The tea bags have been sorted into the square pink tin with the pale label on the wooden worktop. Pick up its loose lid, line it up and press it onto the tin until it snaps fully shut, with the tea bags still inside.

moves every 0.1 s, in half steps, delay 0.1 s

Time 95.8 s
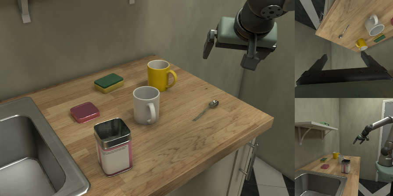C532 R550570402499577564401491509110e623497318

hold
R489502502499506504500
R473504503496514512500
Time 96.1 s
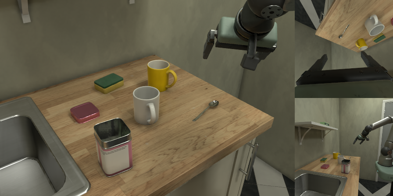C532 R550570402499577564401491509110e623497318

R452510505493522520500
R437514510492530529500
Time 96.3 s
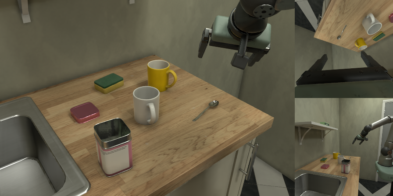C532 R546570403499578563402485516110e621497319

R423516512490538535500
R419516511489542536500
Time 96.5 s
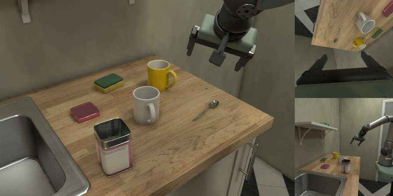C532 R538572404497580560408474529110e614495323

R416518512487542535500
R416518512487544535500
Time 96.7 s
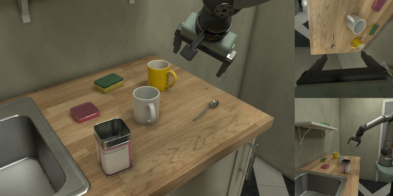C532 R529574405496582557419464545110e607494328

R416518512487544535500
R418520513487544535500
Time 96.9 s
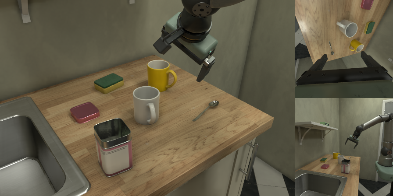C532 R519576407494584554433456560110e599494334

R418522513486544534500
R418522513487546532500
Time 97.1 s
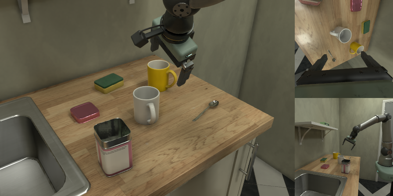C532 R510578409492586551451452573110e592495339

R418524513485546531500
R418526513485546531500
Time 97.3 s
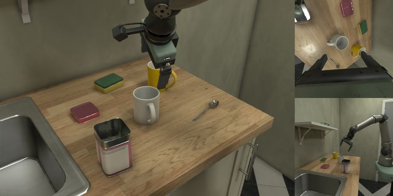C532 R501581410491587548471451583110e584497344

R419526514484546530500
R420528512485546528500
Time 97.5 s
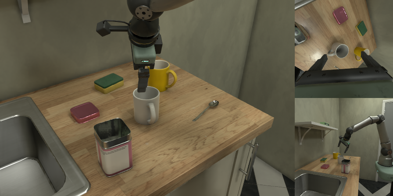C532 R492584412489589545493454589110e577499349

R421530515485548528500
R422532516483548527500
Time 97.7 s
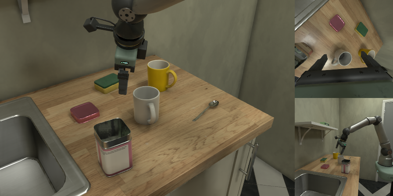C532 R483587413487590542514460591110e569503353

R424536518482548526500
R425540516482548526500
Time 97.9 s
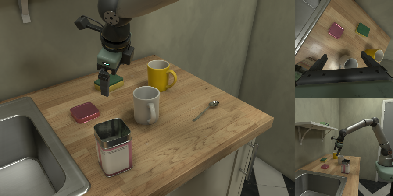C532 R474591415486591538535469588110e562507356

R430546517483548525500
R433548519484548523500
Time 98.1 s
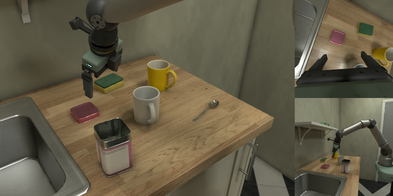C532 R466595417484592535554479582110e555512360

R443552519485542518500
R456552518487534515500
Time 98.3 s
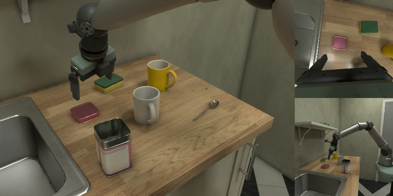C532 R459601420482593532569489571110e548517363

R470544515489526512500
R483534510494516508500
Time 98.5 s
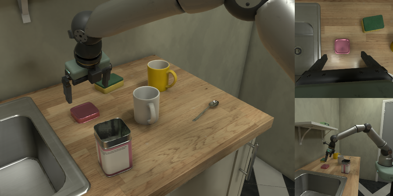C532 R454608422481594529579497561110e542525366

R493520507497508505500
R496510502498504503500
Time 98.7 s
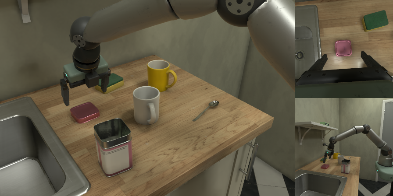C532 R453610423481594529581499559110e541526367

R499504502
hold
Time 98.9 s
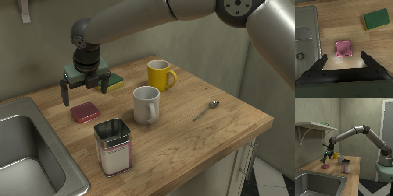C532 R452611423480594528582500558110e540526367

hold
R498514503
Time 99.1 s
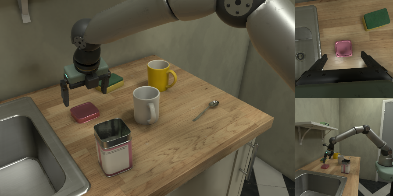C532 R453611423480594528582500558110e540526367

R493530507500498500500
R489546512
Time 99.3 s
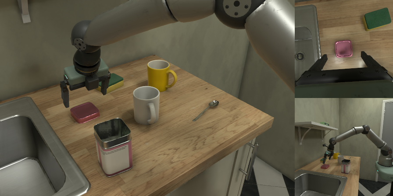C532 R452613423480594528582500558110e540527367

R490554515500498500500
R489550516
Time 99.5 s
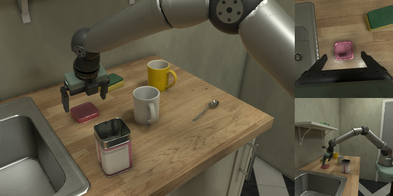C532 R451618425480594528581500558110e538530369

R491542513
R491532509
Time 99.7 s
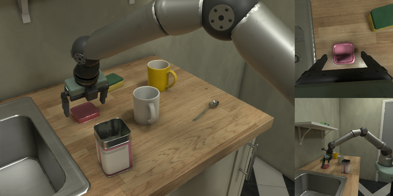C532 R450625427480594528581500559110e535535371

R494522505
R498514503
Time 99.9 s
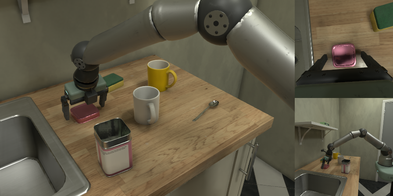C532 R449627427480594528581500559110e534536372

R499506502
hold
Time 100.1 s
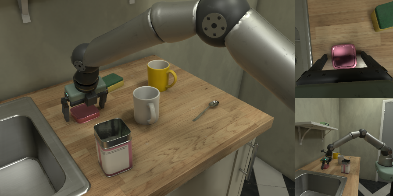C532 R449628428479594528581500559110e534537372

hold
R500500500500498500460
R500500500500498500460
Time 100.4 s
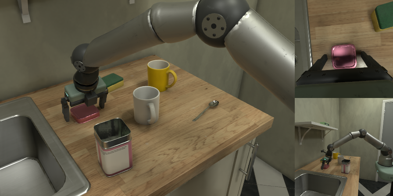C532 R449628428479594528581500559110e534537372

R500500500500500500460
R500500500500500500490
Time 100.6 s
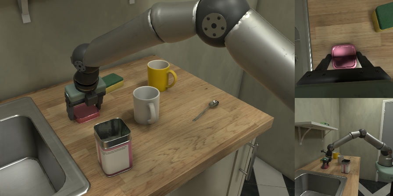C532 R449628428479594528580500560081e534537372

R500500500500500500490
R500500500500500500490
hold
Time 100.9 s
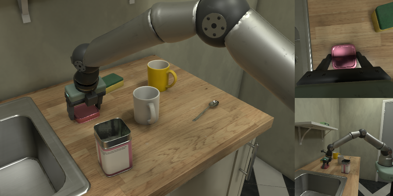C532 R449628428479594528580500560081e534537372

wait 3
R501478498
R503452495500502500500
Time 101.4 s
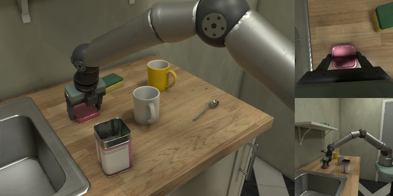C532 R449628428479594528580500559081e534537372

R510434482
R516428470500504500500
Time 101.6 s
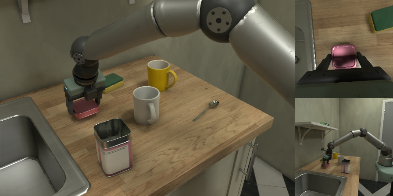C532 R449621427479594528581500559081e535535371

R525424454501506498500
R533428440500506497500
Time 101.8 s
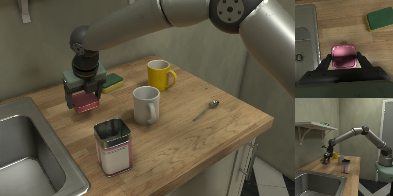C532 R451613423480594529582500557081e538529368

R539438427498506499500
R544448423500508500500
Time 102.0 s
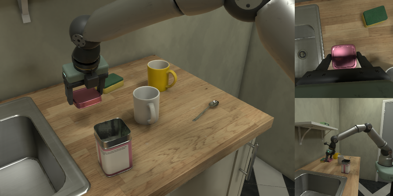C532 R455605415481594529583500556081e542522363

R545456419500508500500
R544462416498508499500
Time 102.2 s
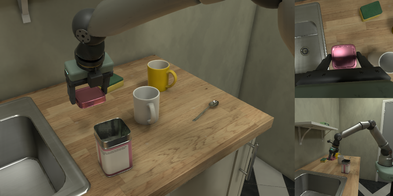C532 R461599404481594530585500553081e550513354

R547468416500508497500
R547472416501506498500
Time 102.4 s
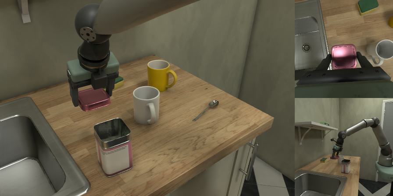C532 R465596397482594530586500550081e553510351

R542480422500506500500
R539486430
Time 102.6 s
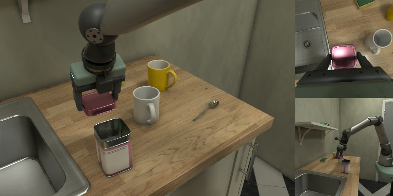C532 R470593387483593531587500549081e559506345

R530494443498504499500
R525500454
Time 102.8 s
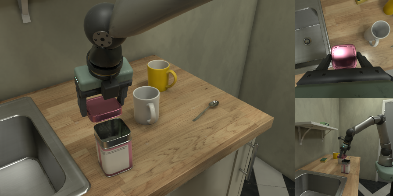C532 R474592380483594531588500547081e564503342

R516506470
R510506482
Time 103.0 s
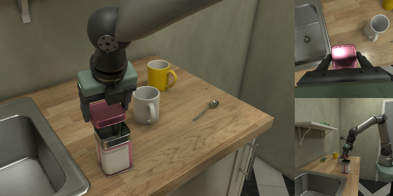C532 R476592376484594531589500546081e567502340

R503506492
R500504497
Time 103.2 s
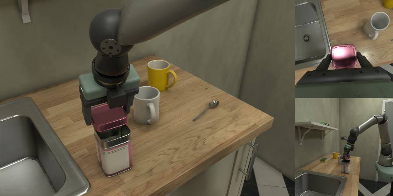C532 R477593374484594531589500546081e568501339

hold
hold
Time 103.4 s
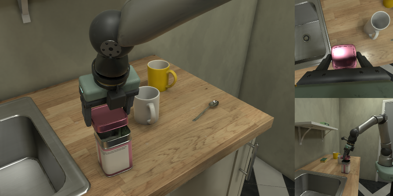C532 R477593374484594531589500546081e567501339

R500500500
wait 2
R504510498508500499500
R507520497515498496500
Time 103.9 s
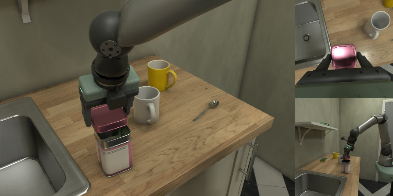C532 R477593374484594531589500546081e567501338

R504524498515498496500
R504522501510498497500
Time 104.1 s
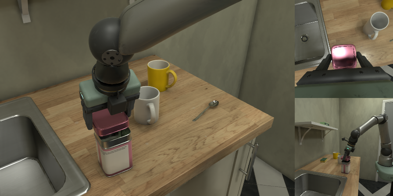C532 R478595374485592536588496547081e566502338

R503516500504500498500
R502510501
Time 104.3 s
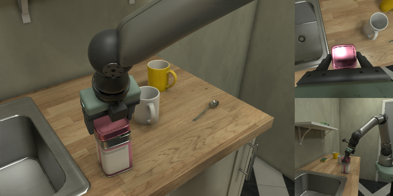C532 R478598374486591539588493547081e565502337

R503508507
R503506510
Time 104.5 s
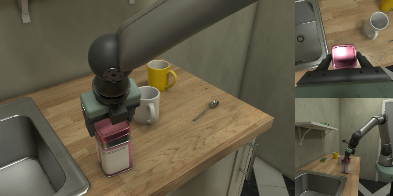C532 R478599374487591540588493547081e564502337

R501508508
R500510503496500502500
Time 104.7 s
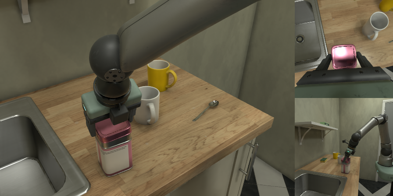C532 R479600375486591540588493547081e564502337

R500512500490500503500
R500510497488500504500
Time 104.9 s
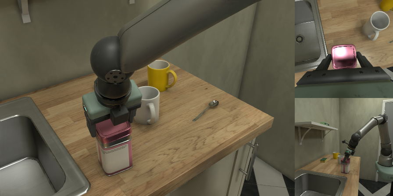C532 R479601375486591539588494547081e564503338

R498512496489500502500
R500514497492500501500
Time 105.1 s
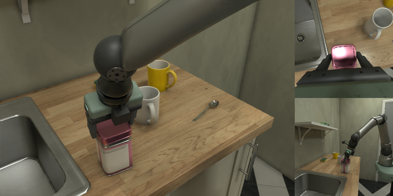C532 R479602375485593534588498547081e564503339

R500516500496500502500
R500516500
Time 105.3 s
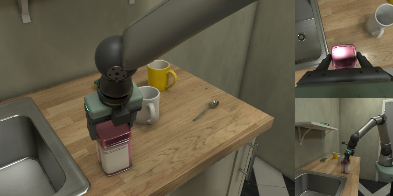C532 R478604375484594531588499547081e564503340

R500522500
R501528498
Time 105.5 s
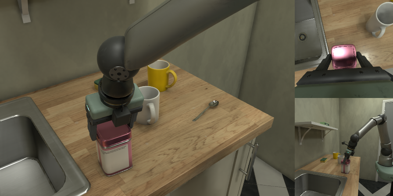C532 R478604375483593531588500547081e564503340

hold
hold
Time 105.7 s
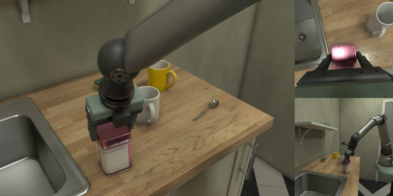C532 R478605375483593532588500547081e564503339

R500506500
R500496500
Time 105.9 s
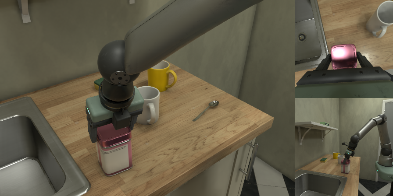C532 R478605375483593532588500547081e563503339

R500488500
R502484501
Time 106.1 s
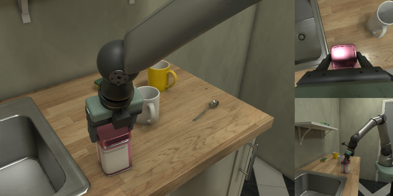C532 R478605374483594531588500547081e564503340

hold
hold
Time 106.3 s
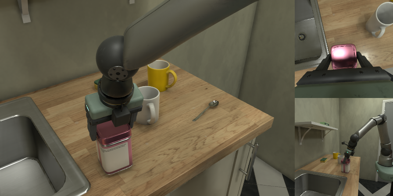C532 R479603375484594531588500547081e564503340

hold
R500504500
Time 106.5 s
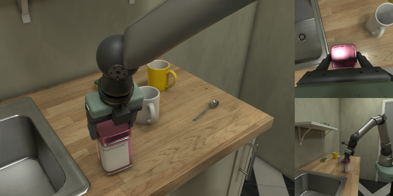C532 R479603375484594531588500547081e564503340

R500508500500500500529
hold
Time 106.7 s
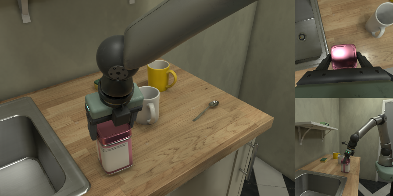C532 R479604375484594531588500547081e564503340

R500502500
hold
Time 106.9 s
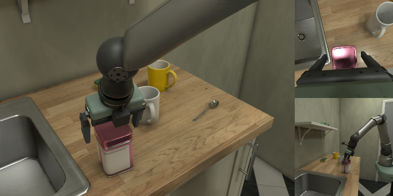C532 R479604375484594531588500547110e564503340

R501498498
R505484493
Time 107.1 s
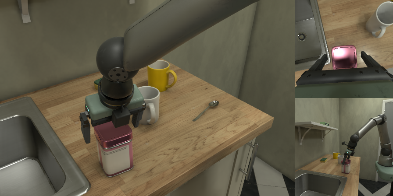C532 R479604375484594531588500547110e564503340

R506468487
R513446475
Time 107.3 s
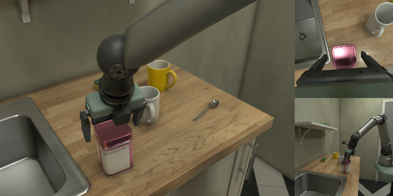C532 R479601373484594531588500547110e566502339

R521432463
R523436460
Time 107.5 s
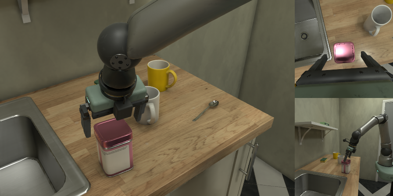C532 R482593369483594531588500547110e572499337

R519452467
R511472478
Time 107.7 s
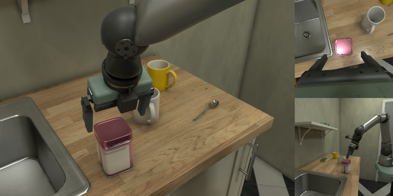C532 R483588366483594531588500547110e574499336

R506486487
hold
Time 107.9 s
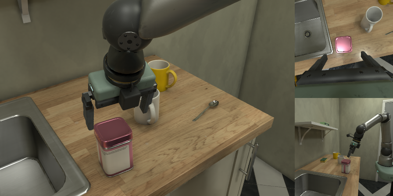C532 R484586364483594531588500547110e577498336

hold
R500500500
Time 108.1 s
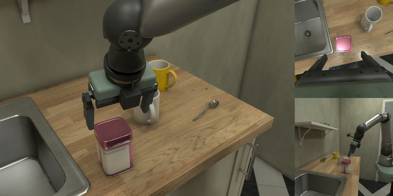C532 R485586364484594531588500547110e578498335

hold
hold
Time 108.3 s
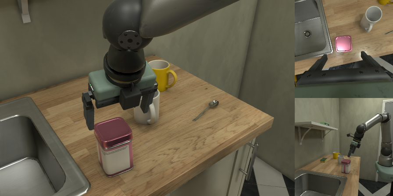C532 R485585364484594531588500547110e578498335

hold
hold
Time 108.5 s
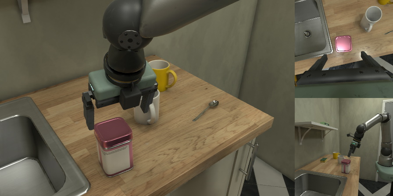C532 R485585364484594531588500547110e578498335

hold
hold
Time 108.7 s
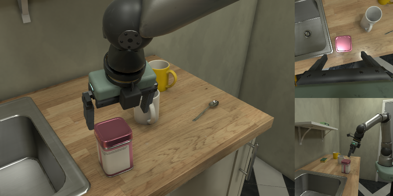C532 R485585364484594531588500547110e578498335

done
